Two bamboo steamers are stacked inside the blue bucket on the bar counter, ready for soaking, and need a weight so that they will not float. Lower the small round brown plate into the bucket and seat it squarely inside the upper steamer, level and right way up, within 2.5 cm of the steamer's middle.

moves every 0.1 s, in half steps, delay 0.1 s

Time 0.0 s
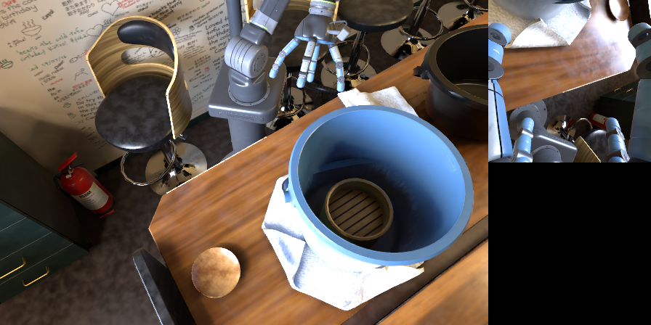C560 R528661400479575437406501533150t500414647i586500647m500586647r414500647e530657520

hold
R486506488499508497500t500506500i494500500m500494500r506500500e519508489
R467518471497518493500t500512500i489500500m500489500r511500500e551522471
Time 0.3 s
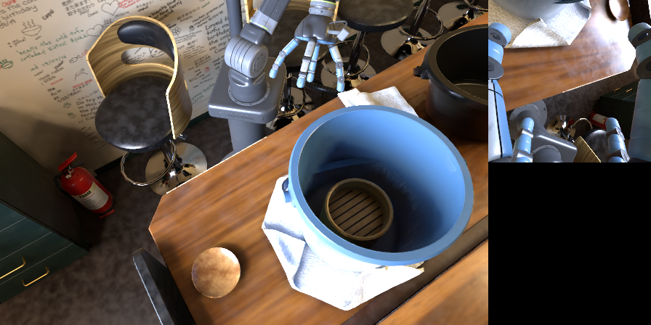C560 R528661400479575437406501533150t500414647i585500647m500585647r415500647e530657520

R444532448494532491500t500511500i489500500m500489500r511500500e583534445
R429540431492540487500t500509499i490500499m500490499r510500499e592538420
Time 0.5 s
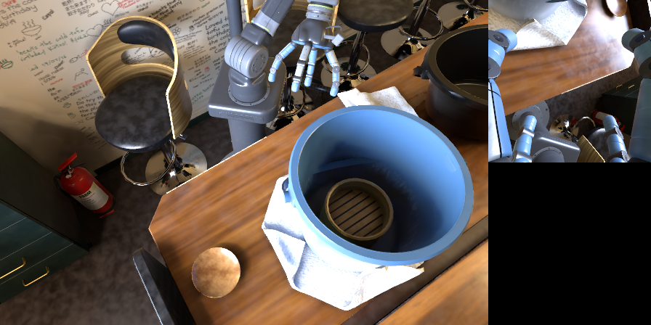C560 R524663397476575438408504540138t500423647i577500647m500577647r423500647e534658518

R418544418491544484500t500506500i489500500m500489500r511500500e577522407
R415546412491542484500t500505500i489500500m500489500r511500500
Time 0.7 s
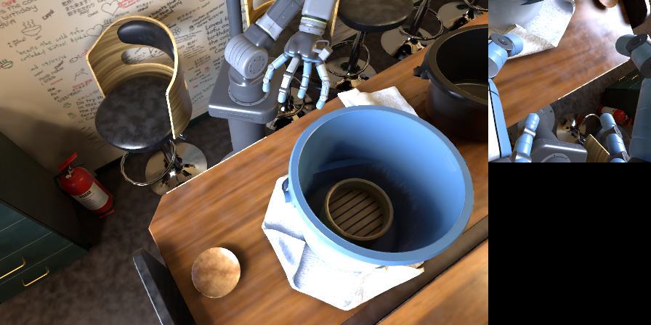C560 R517667390471574440415509552126t500429647i571500647m500571647r429500647e543662511

R416546410491540484500t500505500i488500500m500488500r512500500
R418544407490536486500t500507500i489500500m500489500r511500500
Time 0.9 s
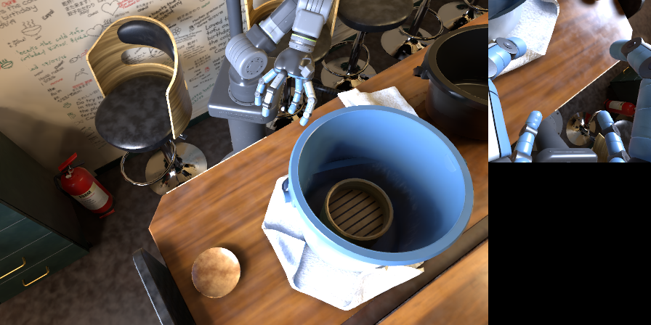C560 R509671382467574442423515562116t500432647i564500647m500564647r436500647e548662502

R419542405488532485500t500508500i489500500m500489500r511500500
R423542403488526485500t500508500i488500500m500488500r512500500
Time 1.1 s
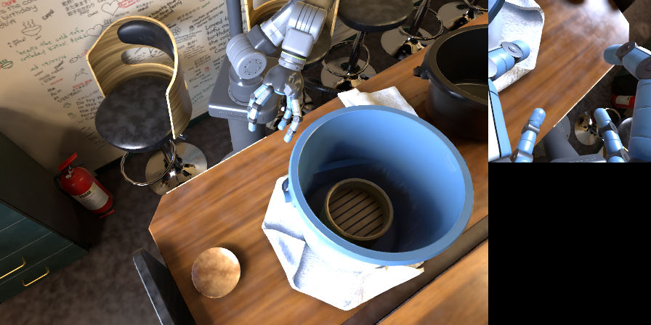C560 R501675374463574444432520571105t500436647i557500647m500557647r443500647e550661493

R425540399489522483500t500509500i488500500m500488500r512500500
R429540397491516484500t500509500i488500500m500488500r512500500
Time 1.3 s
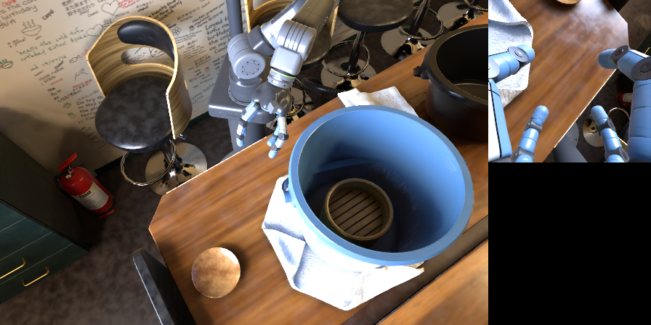C560 R494679365462574445439526575093t500441647i550500647m500550647r450500647e550658484

R431540394490510486500t500509500i488500500m500488500r512500500
R437542393488502485500t500511500i488500500m500488500r512500500
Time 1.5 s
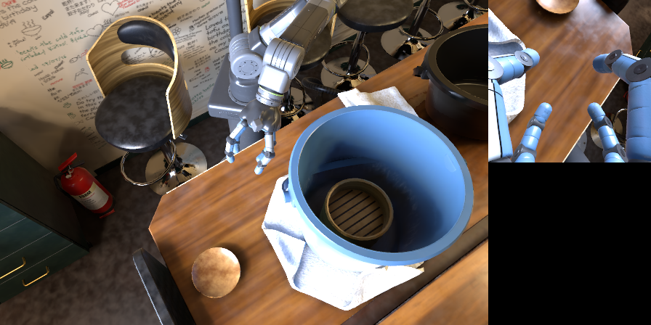C560 R487683355463575445445530578080t500447647i543500647m500543647r457500647e547655474

R440546392488494485500t500512500i487500500m500487500r513500500
R444550393491486484500t500512500i487500500m500487500r513500500
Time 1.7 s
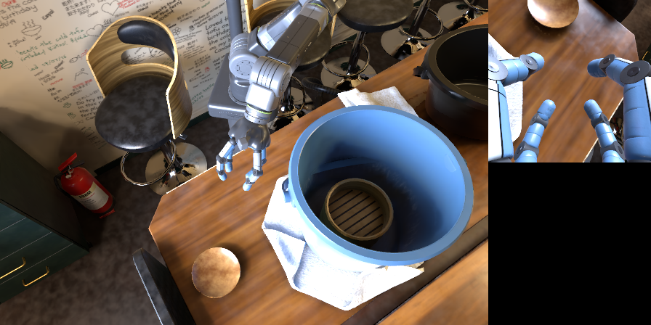C560 R481687345466575443447535577066t500454647i536500647m500536647r464500647e543652465

R449554396490480486500t500512500i488500500m500488500r512500500
R456556403492476487500t500513500i494500500m500494500r506500500
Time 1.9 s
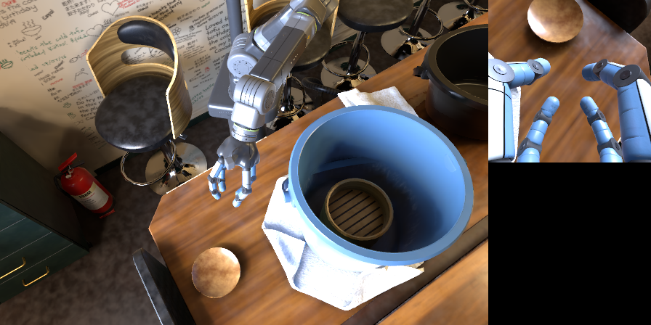C560 R476692335472575440446539574050t500462647i528500647m500528647r472500647e536648457

R464556413492474487500t500513500i496500500m500496500r504500500
R474554425492474490500t500504499i493500498m500493498r507500498
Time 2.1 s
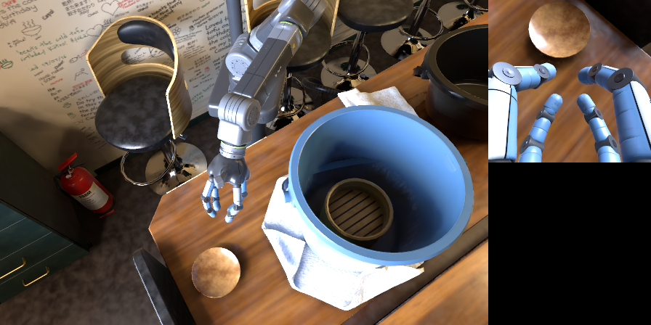C560 R472697326480575437442543569038t500470647i524500647m500524647r476500647e528645449

R481550439494476494500t500511494i480500490m500480490r520500490
R491544453495482497500t500502499i499500499m500499499r501500499
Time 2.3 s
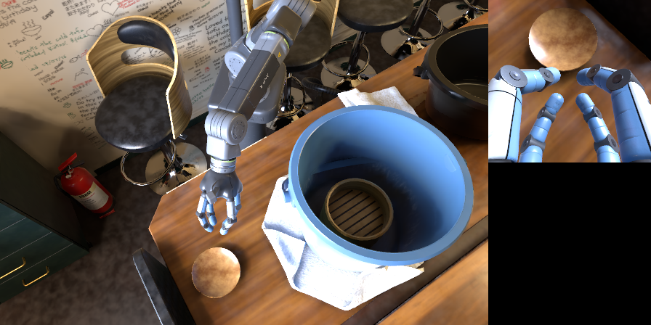C560 R470702319487574434439547564030t500474646i520500646m500520646r480500646e520643443

R497532469t500509497i492500496m500492496r508500496
R501516484t500512495i487500493m500487493r513500493
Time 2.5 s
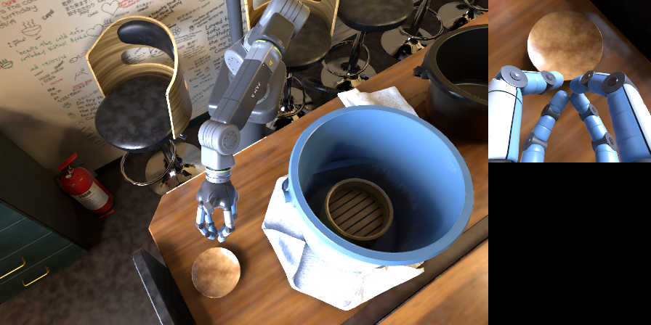C560 R468706315491573432436548560019t500479644i514500643m500514643r486500643e516644439

R502504494500498500500t500515493i481500489m500481489r519500489
Rt500492504i511500505m500511505r489500505
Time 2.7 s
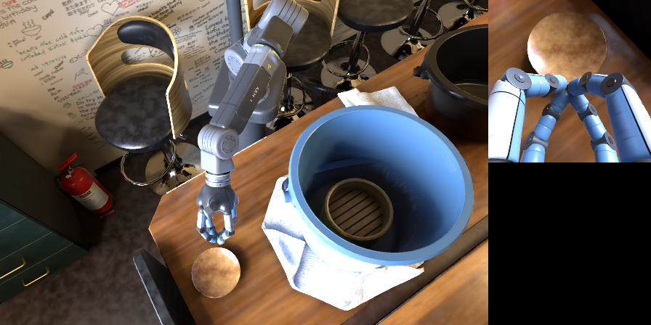C560 R469708314492573432436548559005t500487641i508499640m500508640r492499640e515644437

Rt500490506i515501507m500515507r485501507
hold
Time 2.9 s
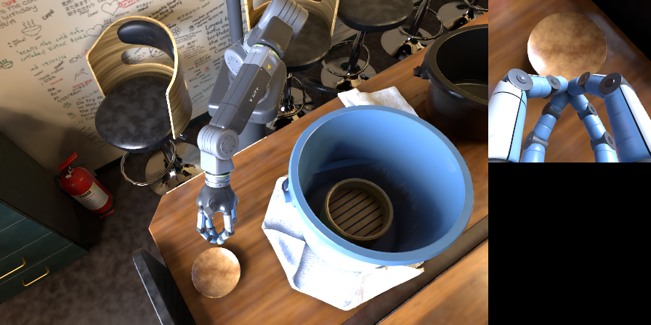C560 R469708314492573432435548559013t500483643i511499642m500512643r489499642e514645437

R502510497
R504528491
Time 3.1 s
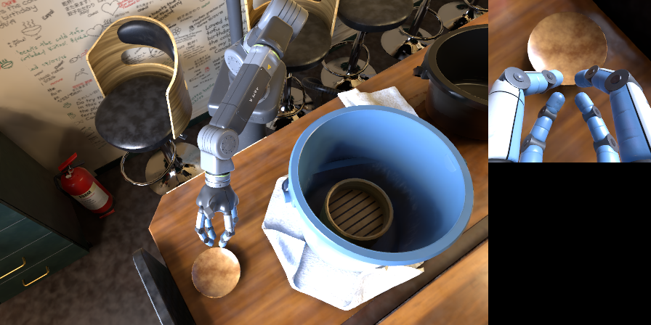C560 R469708314492573432435548559027t500478646i520500646m500521647r480500646e514645437

R504540483m500501500
R502540475
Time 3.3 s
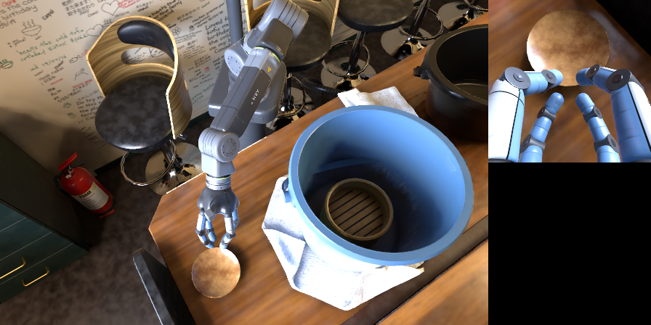C560 R469711313492573432435548559028t500478646i522500647m500522647r478500647e514645436

R500530471
R498518470
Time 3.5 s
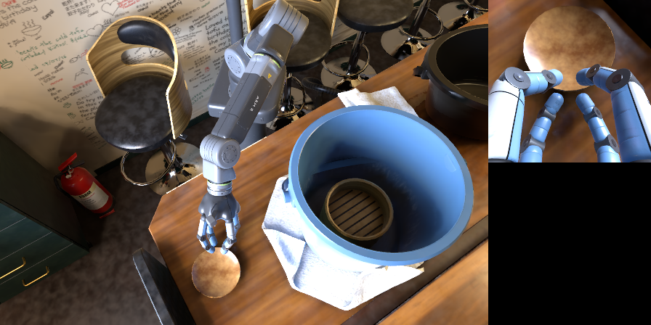C560 R469714311492573432435548559029t500478647i522500647m500522647r478500647e515647433

R498510477t500505500i495500500m500495500r505500500
hold
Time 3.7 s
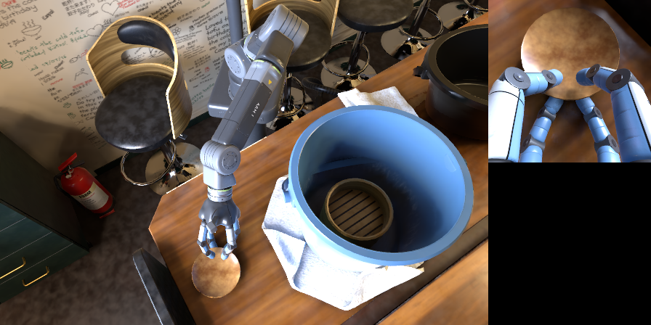C560 R469716308492573432435548559028t500478646i522500647m500522647r478500647e515649430

R501504498t500505500i495500500m500499500r505500500
R501504503t500505500i494500500m500502500r506500500
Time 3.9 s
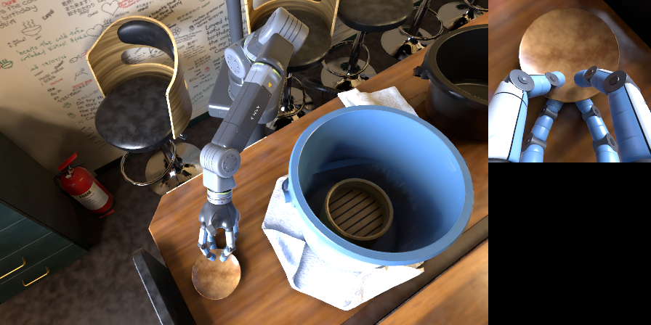C560 R469716307492573432435548559021t500482647i518500647m500519647r482500647e514650429

R501504503t500505500i495500500r505500500
Rt500505500i494500500r506500500
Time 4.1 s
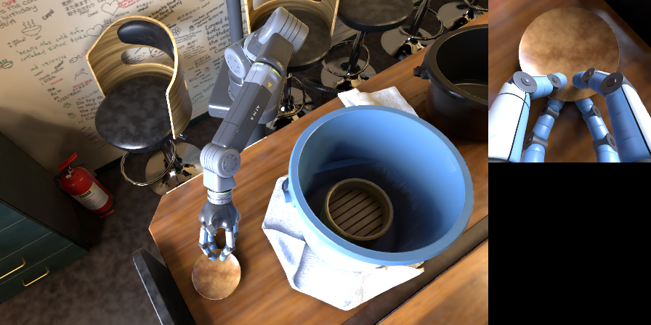C560 R469716307492573432435548559018t500485647i515500647m501519646r485500647e514650429

Rt500505500i494500500r506500500
Rt500499500i494500500r506500500
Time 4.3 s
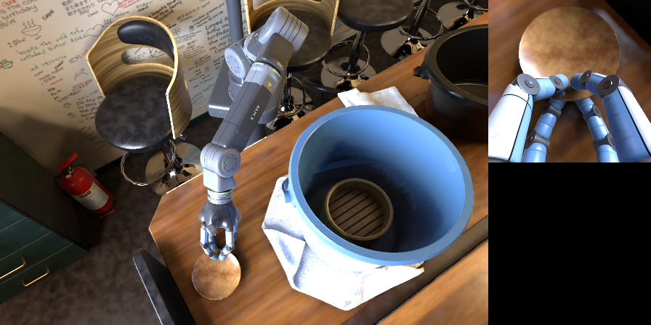C560 R469716307492573432435548559016t500487647i512500647m501519646r488500647e514650429

R499502502501500498500t500499499i494500499r501500499
Rt500505498i495500497m499497499r506500497
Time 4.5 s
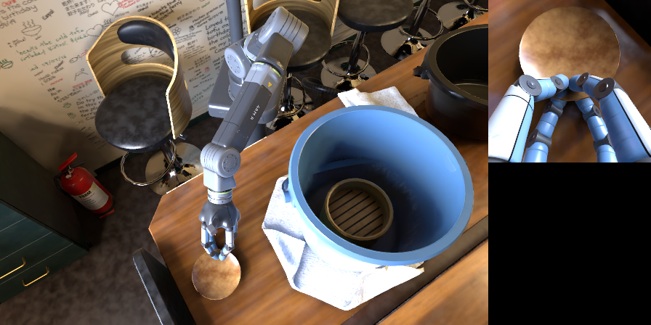C560 R469716307492573432435548559017t500487647i509499647m501519646r489500648e514650429

Rt500512495i488501492m499488495r515500491
Rt500517491i481501487m499481490r523500486
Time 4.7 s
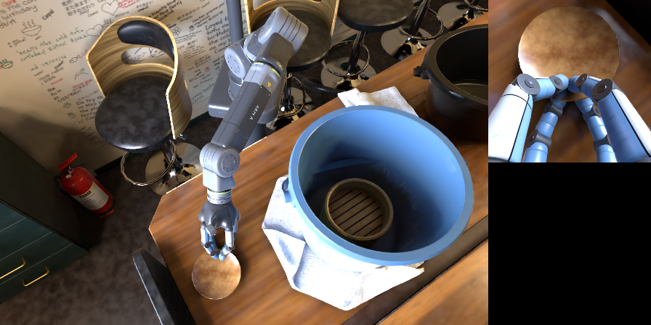C560 R469716307493573432436548559014t500488647i508500647m501518646r489500647e514649429

R500502500t500517490i478500485m500480489r525498484
Rt500513493i482498488m503488494r521496487
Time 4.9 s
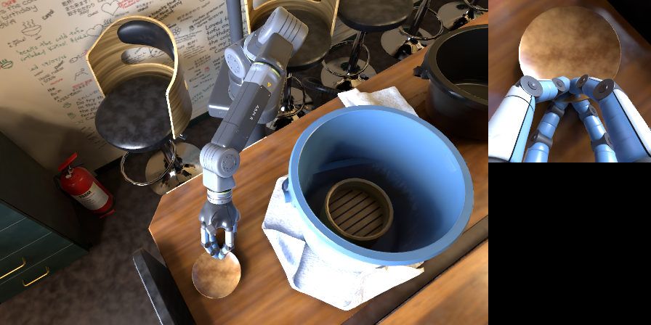C560 R469717307493573432436548559007t500491646i507501646m498514644r490502647e514649429

R500490500t500510495i485498491m505493496r518496489
R500470500t500510494i484498490m505492496r519495488
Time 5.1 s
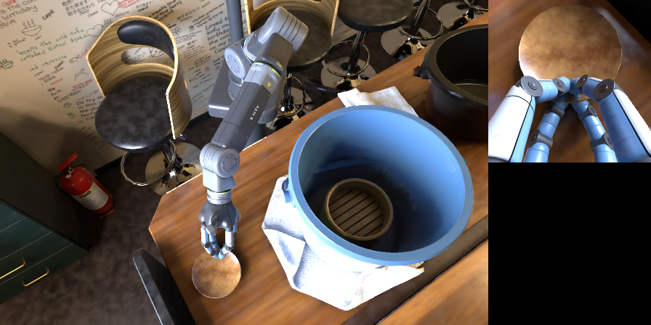C560 R469717307493573432436548559006t500491646i507501646m498513644r490502647e514649429

R503444502t500510494i485498491m505493496r518495489
R507418504497498501500r518493489
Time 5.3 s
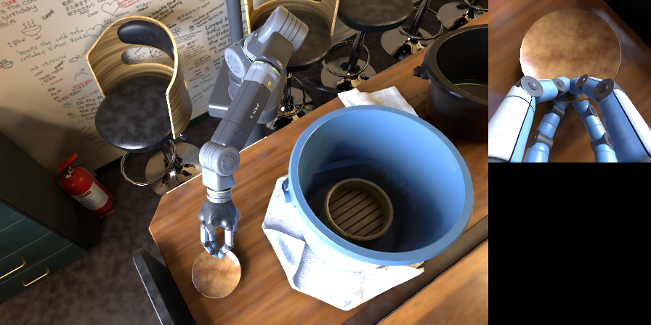C560 R469714308493574433436548560007t500491646i507501646m498513644r490503647e514649429

R512398508497496501500t500511494i483498490m505492496r520493488
R514384512t500513493i481498488m505490495r522493486
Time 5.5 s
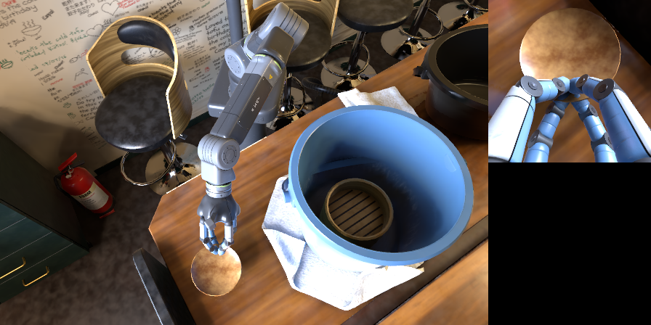C560 R470706308493573432435549559007t500491646i507500646m499513644r490503647e514648431

R520378513500496500500t500514491i479498486m505488493r524492484
R522376517500494500500t500515491i478498485m505487493r525492483
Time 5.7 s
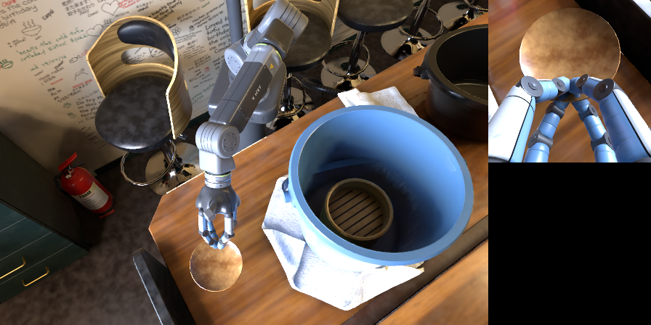C560 R471695309494573432435549558006t500491646i507500646m499513644r491503647e514646434

R525376517497494501500m506487493
R530376520497492501500i479498486m506488493r524491483
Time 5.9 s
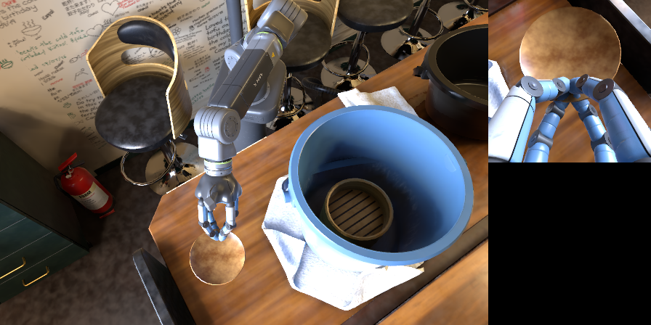C560 R474683311495573432433549557006t500491646i507500646m499513644r491503647e514644436

R534378521497492501500
R538380523498492499500
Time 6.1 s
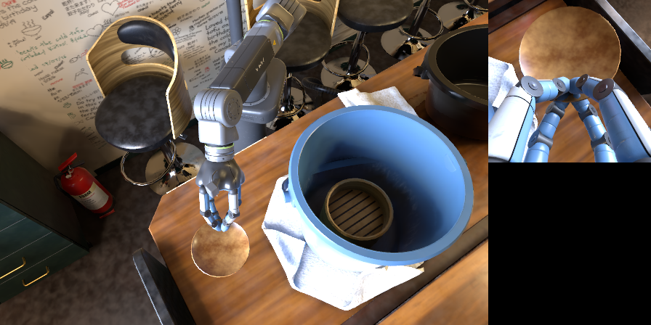C560 R477672313497572431432549555006t500491646i507500646m499513644r491503647e513643439

R544384524498490499500
R547384527500490500500m507489494r525490483
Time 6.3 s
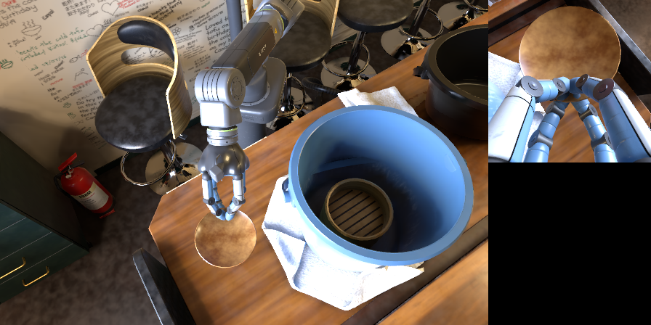C560 R480661315499572431431549553006t500491646i507500646m499513644r491503647e512641441

R553390528499488502500
R564396531497486501500
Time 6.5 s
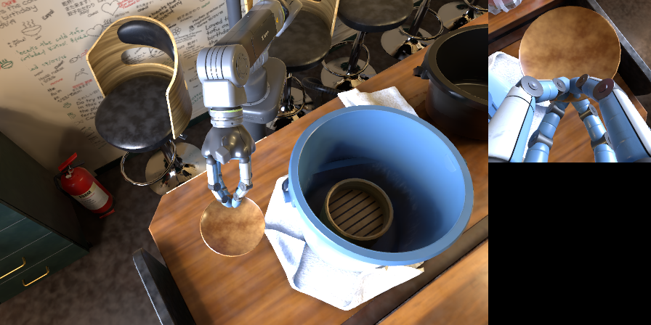C560 R485650317501572431429549550006t500491646i507500646m499513644r491503647e511641441

R574404533498484499500
R585416535498482499500t499515491m507490495r525489483
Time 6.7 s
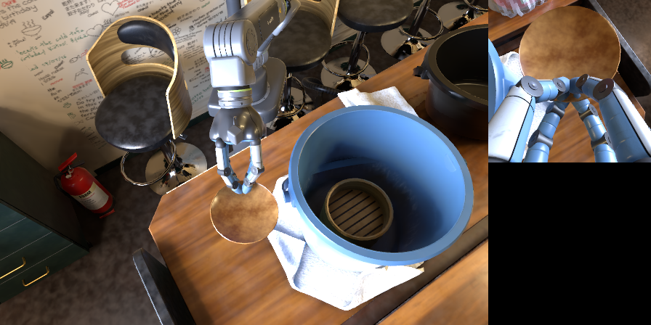C560 R491641320504571430427549547006t500491646i507500646m499513644r491503647e510640442

R596434536500482500500
R607454538500480500500
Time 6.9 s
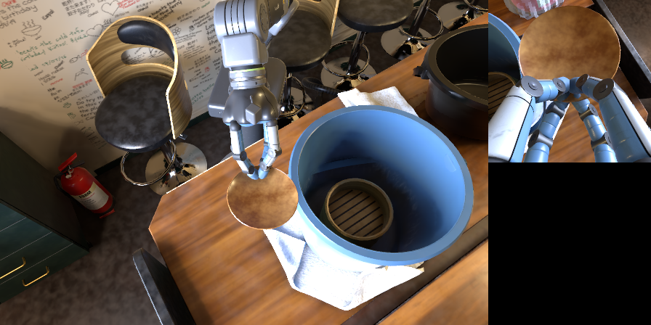C560 R499633324508571430424550542006t500491646i507500646m499513644r491503647e509640442

R615478536502478501500t499515491m508491495r525488483
R619498534504476501500
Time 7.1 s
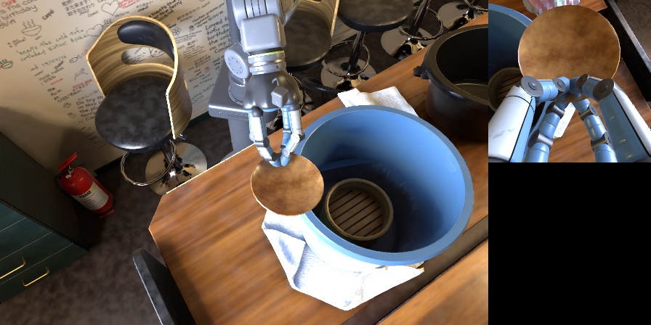C560 R509629327512572431422549538006t500491646i507500646m499513644r491503647e509639443

R618518529506478502500
R615534526509480501500
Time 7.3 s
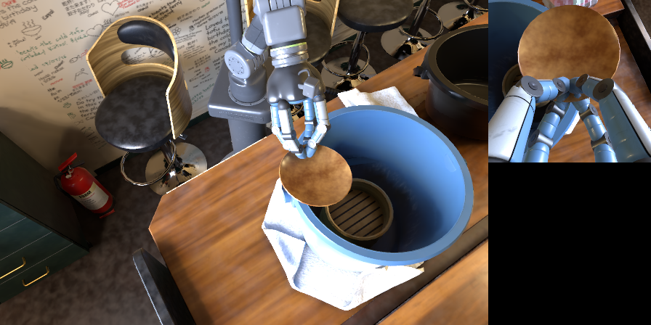C560 R520630330517573433419548532006t500491646i507500646m500513644r491502647e512639445

R611546524512480503500
R603552519514482504500
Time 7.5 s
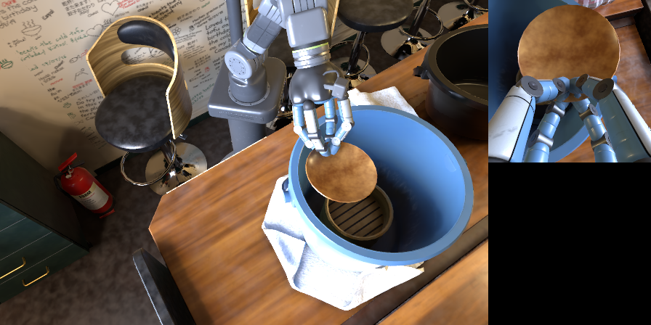C560 R531633333520575436416547529006t500491646i507500646m500513644r491502647e514640447

R589552514514486504500
R573546510514490504500
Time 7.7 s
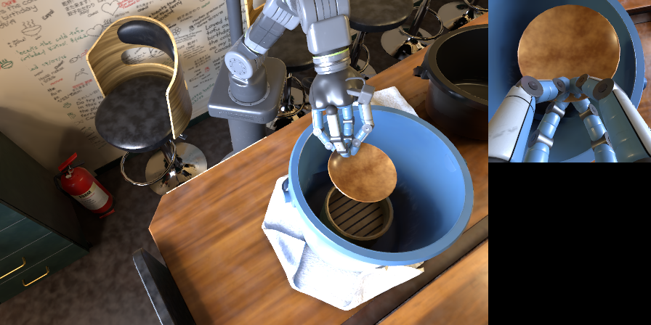C560 R541638334522578441414544526006t500491646i507500646m500513644r491502647e517641447

R550534507512492503500
R528518502t499515491m509492495
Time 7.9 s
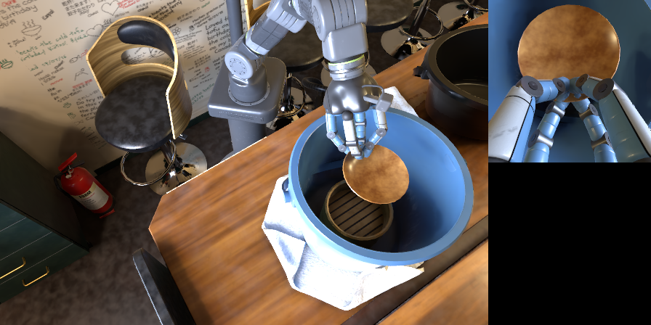C560 R547643336523581445413542525006t500491646i507500646m500513644r491502647e520642446

R507506500
hold
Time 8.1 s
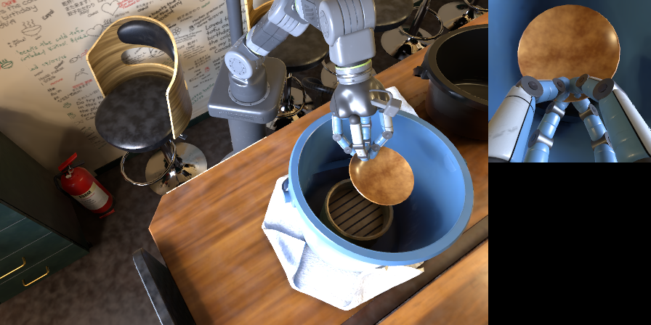C560 R549644336523582447412541525006t500491646i507500646m500513644r491502647e521644444

hold
hold
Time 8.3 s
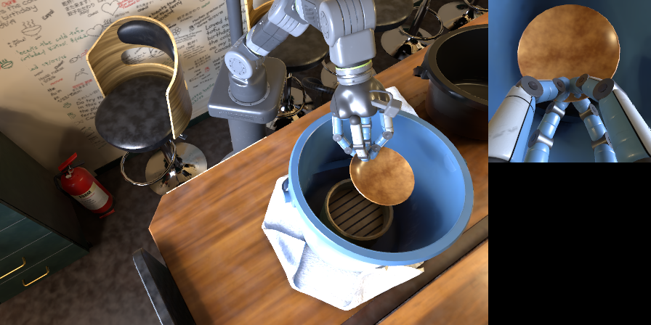C560 R549644336523582448412541525006t500491646i507500646m500513644r491503647e521644444

R499524497503500502500
R502550494509500504500
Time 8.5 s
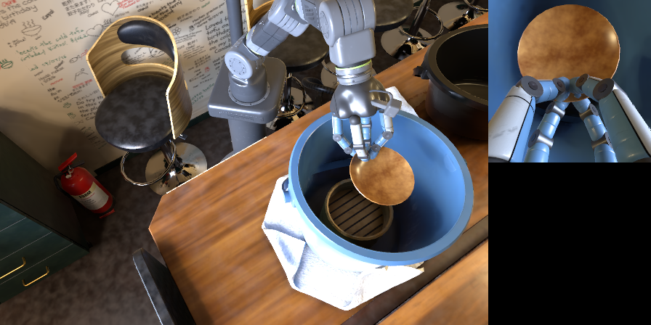C560 R549644336523582448412541525006t500491646i507500646m500513644r491503647e521644444

R503576492516500508500
R503586492521500509500
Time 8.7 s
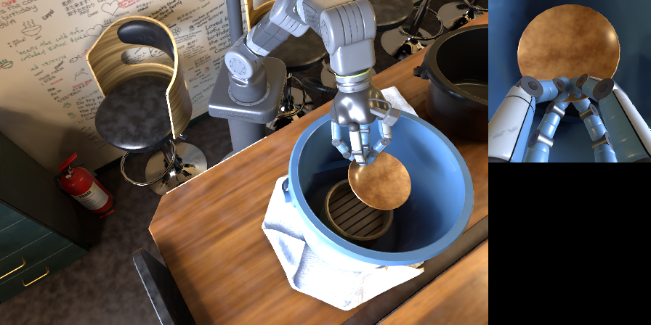C560 R549650335522584451411538526006t500491646i507500646m500513644r491503647e522644444

R500588493522500510500t499515491i478498485m510492496r524488483
R502584494525500509500
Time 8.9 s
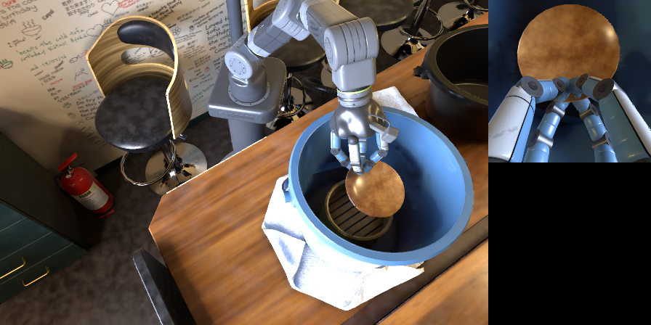C560 R549658335519588456410533529006t500491646i507500646m500513644r491503647e524646442

R501578496524500511500
R499572497525500512500
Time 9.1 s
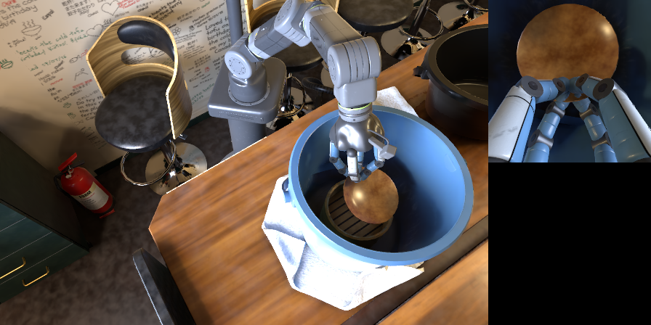C560 R549666334516592464409528531006t500491646i508500646m501513644r491503647e525648439

R501566498522500510500
R502560494517500507500
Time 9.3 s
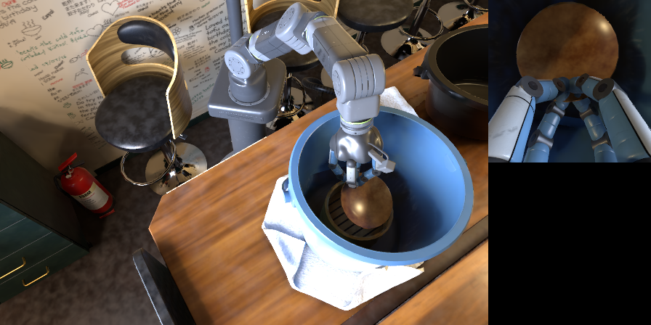C560 R549673334512595471408522533006t500491646i508499646m501513644r491503647e526651435

R503552495512500503500
R503544495508500503500
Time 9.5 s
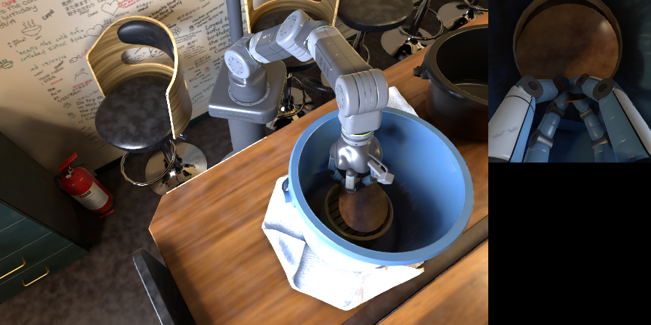C560 R550678334510596476408518534006t500491646i508499646m501513644r491503647e526654432

R502538494
R503532495502500501500
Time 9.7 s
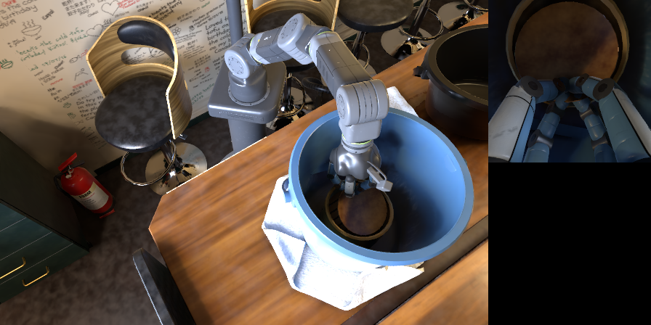C560 R550682334509597478408517535006t500491646i508500646m501513645r491502647e527656430

R502524497
R503516499
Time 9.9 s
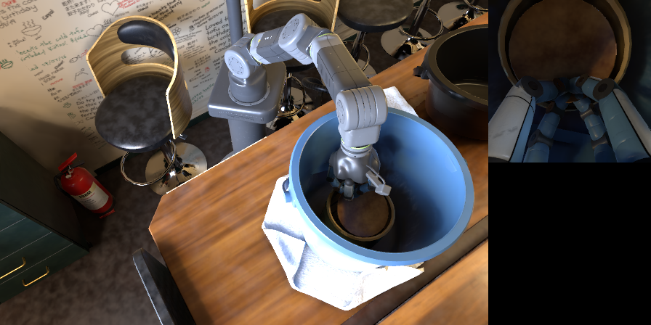C560 R550685333510597479408517535007t500491646i507500646m501514645r492502646e528656431

R501508498t499514491m509490493r523488484
hold
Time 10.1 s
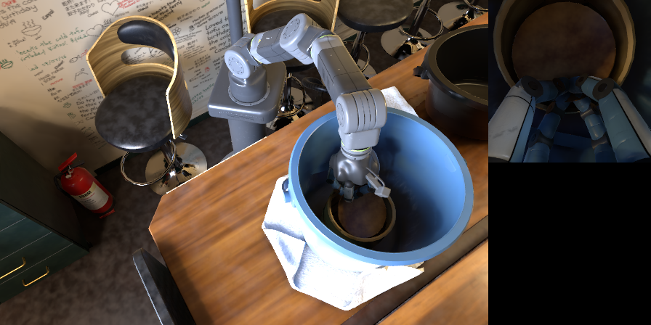C560 R550687333509597479408517535007t500491646i508499646m502513645r492503646e528656431

R498500499
Rt499515491m508492495
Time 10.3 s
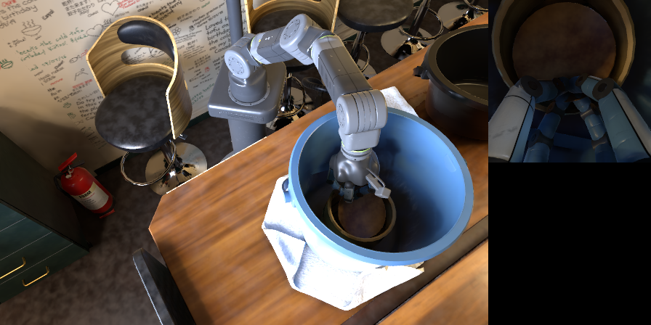C560 R550687333509597479408516535006t500491646i508499646m502513644r492503646e529657431

hold
Rt499512493i483499489m506494496r519494488
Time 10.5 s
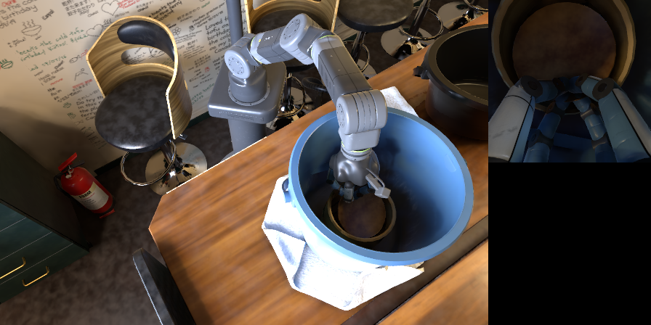C560 R550687333509597479408516535006t500491646i508499646m502513644r492503646e529657431

Rt500504498i494500497m502498499r506497497
R499498502t500499500i501500500m500501500r499500500
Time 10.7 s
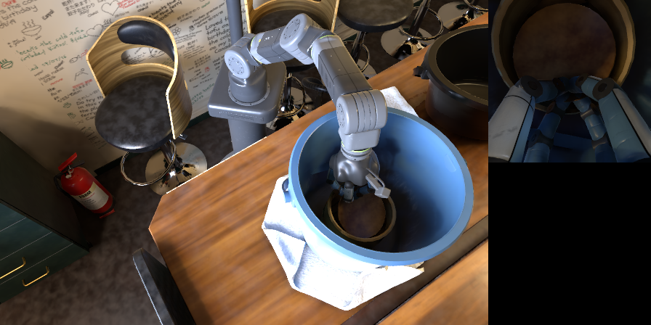C560 R550687333509597479408516535007t500491646i508499646m502513644r492503646e529657431

R499496504t500498500m500501500
R497494508t500500499i499500500m501499500
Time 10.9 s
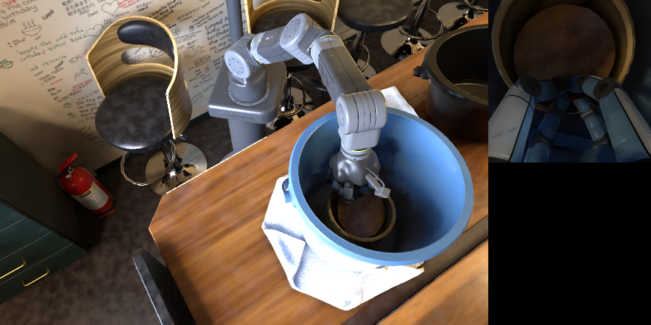C560 R550687333509597479408516535010t500489646i509499646m501515645r490504647e529657431

R496492509t500500499i500500499m501500499
R496490509t500499499i502500499m501502499r498499499
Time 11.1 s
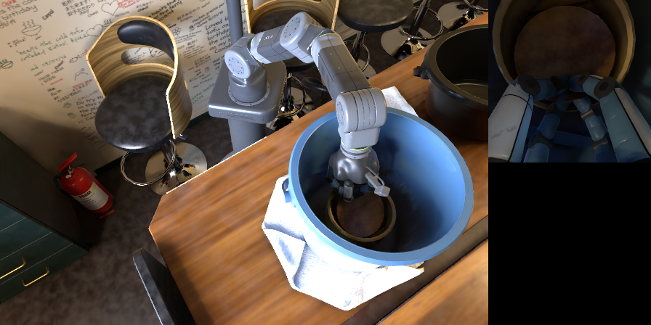C560 R550686334509597479408516535011t500488646i510499647m501515645r490504647e529656432

R496490509t500492500i512500499m500510500r488498499
R496488509t500491501i515501500m500515502r484496500
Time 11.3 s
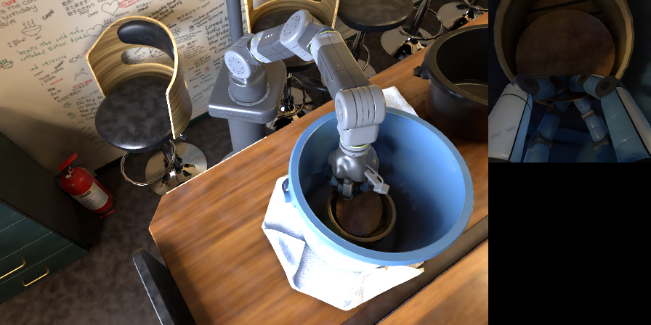C560 R549685335509597479408516535013t500487646i511499646m501516644r489503646e529655433

R498472506t500492501i511501501m499511502r489497501
R501452503497500498500i505501501r496498501
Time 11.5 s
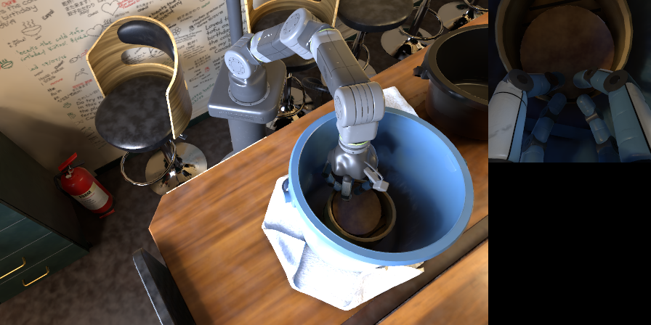C560 R549684336509597479408516535029t500480646i520499646m501526646r479501646e529655434

R504428501487500494500m499500500
R509412501478500490500m500497500r501500500
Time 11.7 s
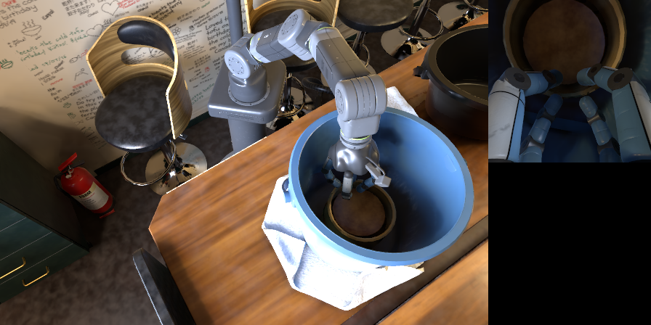C560 R549679336510597477408518535034t500478647i523500646m500528646r477500647e527654433

R508406503470500487500m500496500
R507408504466500487500i499500500m500495500
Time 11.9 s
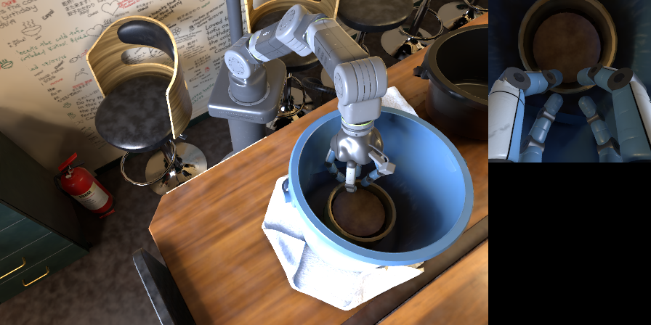C560 R550670335513594470409523533033t500478647i523500646m500527646r477500647e526652434

R501406513464500486500
R497404519464500486500
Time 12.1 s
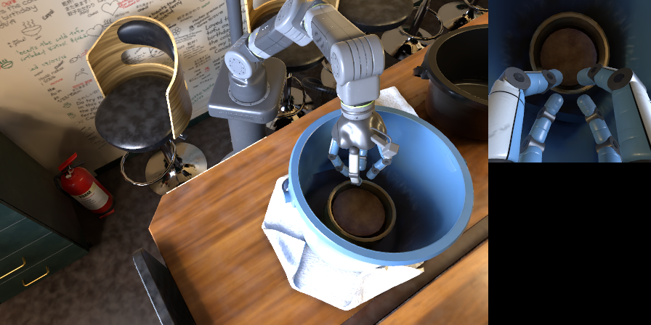C560 R551662336517590460410531530030t500478647i523500646m500524646r477500647e525648440

R489400531467500485500
R483398539470500487500t500497500i503500500m500503500r497500500
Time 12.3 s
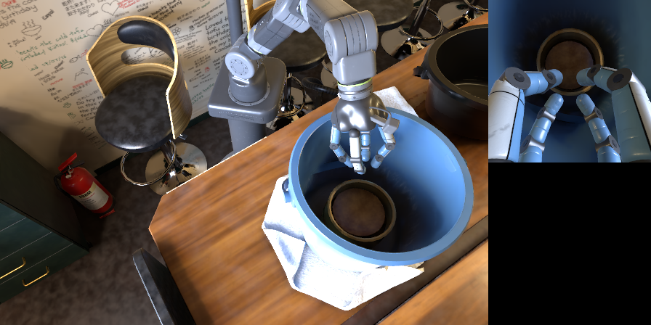C560 R550653337522584450411538526029t500478647i522500646m500523646r477500647e524644447

R478400550476500489500t500491500i509500500m500508500r491500500
R475406558479500491500t500486500i514500500m500514500r486500500e467468571
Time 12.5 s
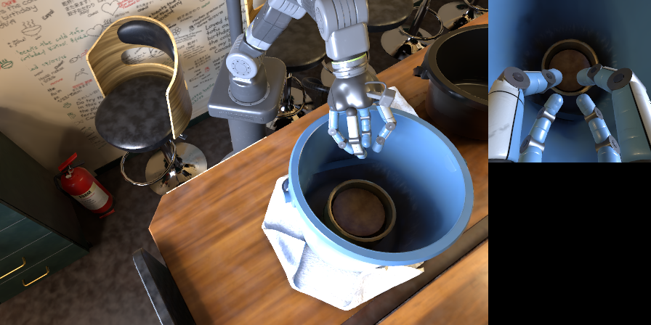C560 R549643341525578442413544522032t500476647i523500646m500524646r476500647e521639455

R470414567486500493500t500483500i517500500m500517500r483500500e480480566
R468420573491500496500t500483500i519500500m500518500r482500500e488486557
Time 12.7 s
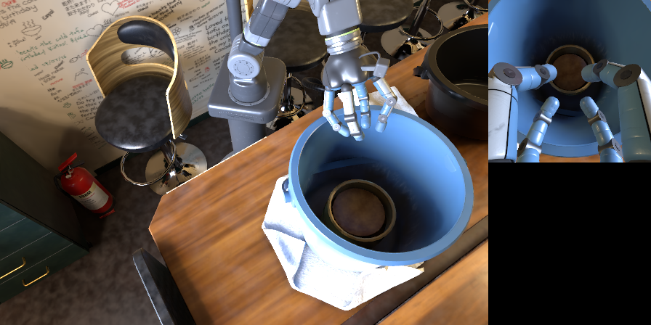C560 R546634347527573438415548519050t500466647i532500646m500532646r468500647e518636461

R468430573t500483500i519500500m500519500r482500500e488490547
R470438569t500483500i519500500m500519500r481500500
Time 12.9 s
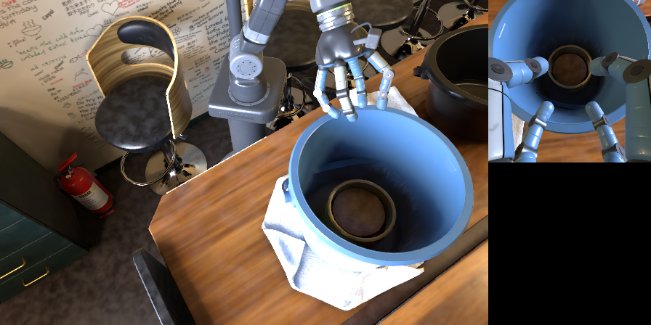C560 R543627353528571435415550518072t500455647i543500646m500543646r457500647e516635467

R473450562500500500500t500483500i519500500m500519500r481500500
R479462553t500482500i518500500m500518500r481500500
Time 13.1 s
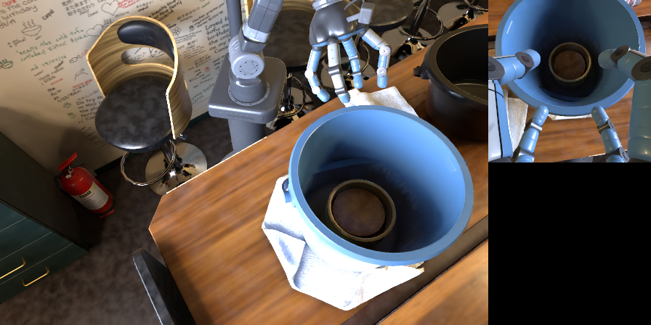C560 R541621360528571435415550518095t500444647i555500647m500555646r445500647e515634471

R487478534t500482500i518500500m500518500r482500500
Rt500481500i518500500m500518500r482500500
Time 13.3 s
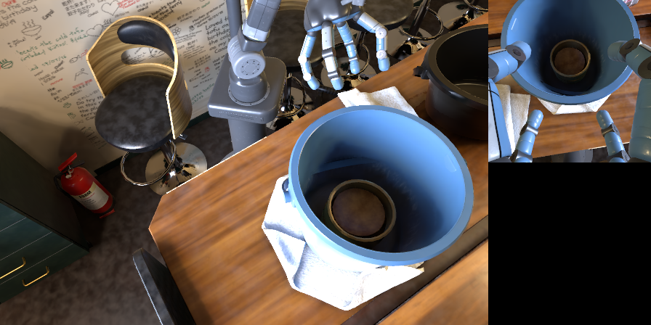C560 R539618364528570435415550517117t500433647i566500647m500566647r433500647e514633474

Rt500486500i517500500m500517500r483500499
Rt500492500
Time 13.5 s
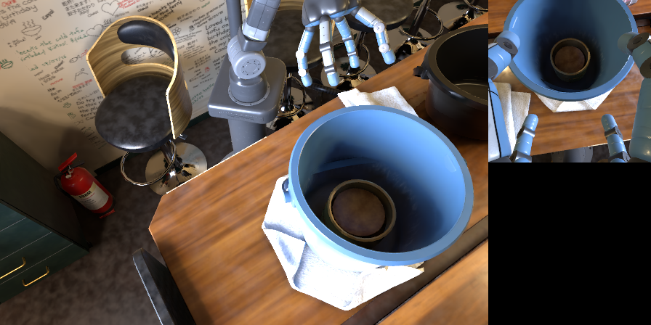C560 R538617365528571435415550517142t500420647i578500647m500578647r422500647e513633475

Rt500495500
Rt500498500r499500500
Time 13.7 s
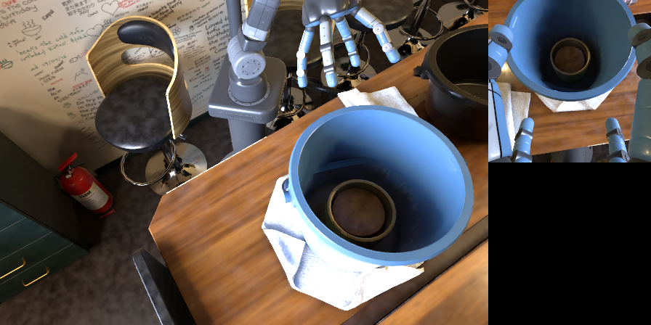C560 R538617365528571435415550518150t500415647i586500647m500586647r414500646e513633475

hold
hold
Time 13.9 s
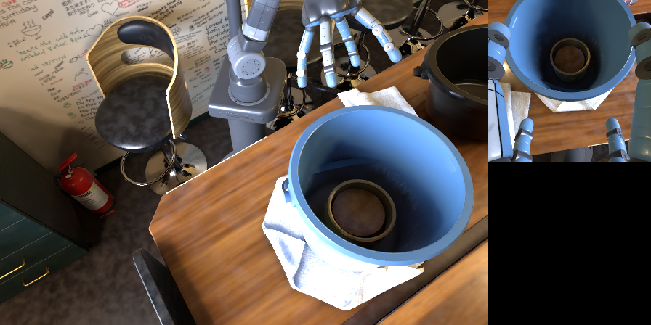C560 R538617365528571435415550518150t500414647i586500647m500586647r414500646e513633474

hold
hold
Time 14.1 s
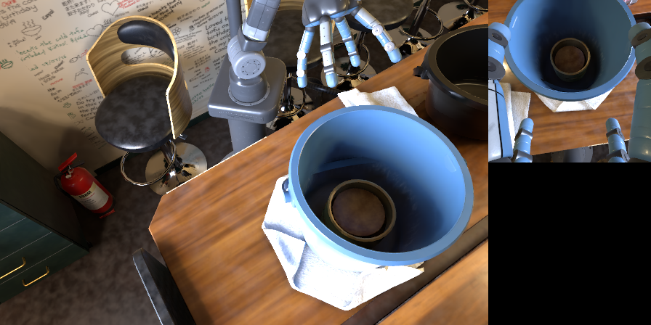C560 R538617365528571435415550518150t500414647i586500647m500586647r414500646e513633474

hold
hold
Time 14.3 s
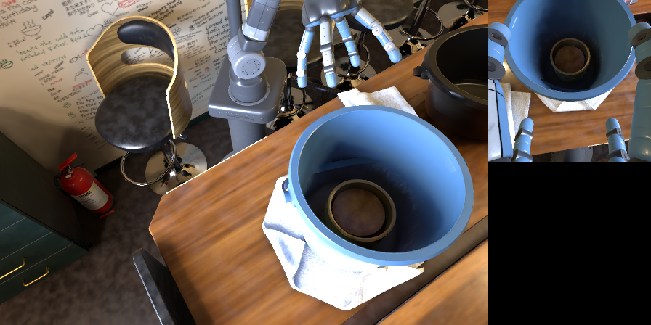C560 R538617365528571435415550518150t500414647i586500647m500586647r414500646e513633474

hold
hold
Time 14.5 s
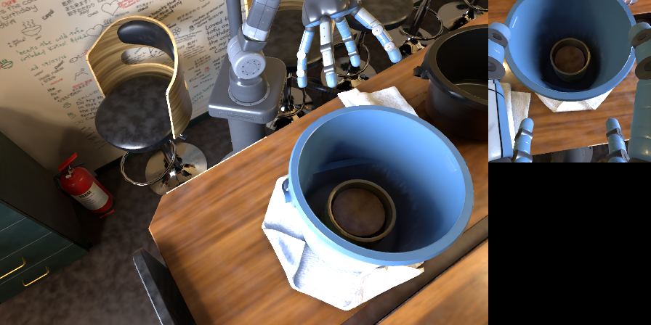C560 R538617365528571435415550518150t500414647i586500647m500586647r414500646e513633474

hold
hold
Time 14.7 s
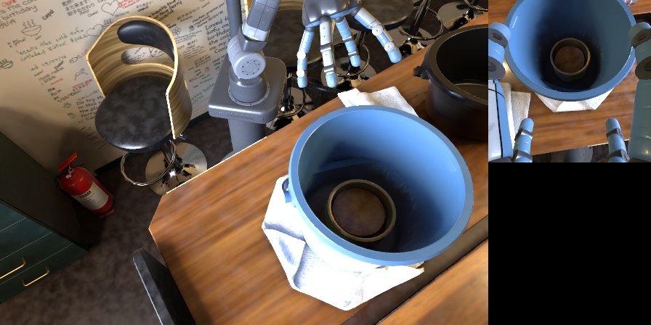C560 R538617365528571435415550518150t500414647i586500647m500586647r414500646e513633474

hold
hold
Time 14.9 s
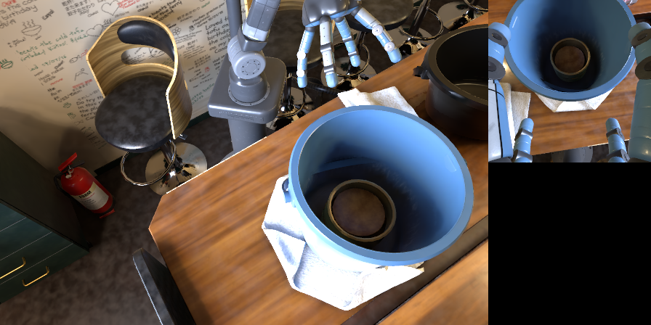C560 R538617365528571435415550518150t500414647i586500647m500586647r414500646e513633474

done
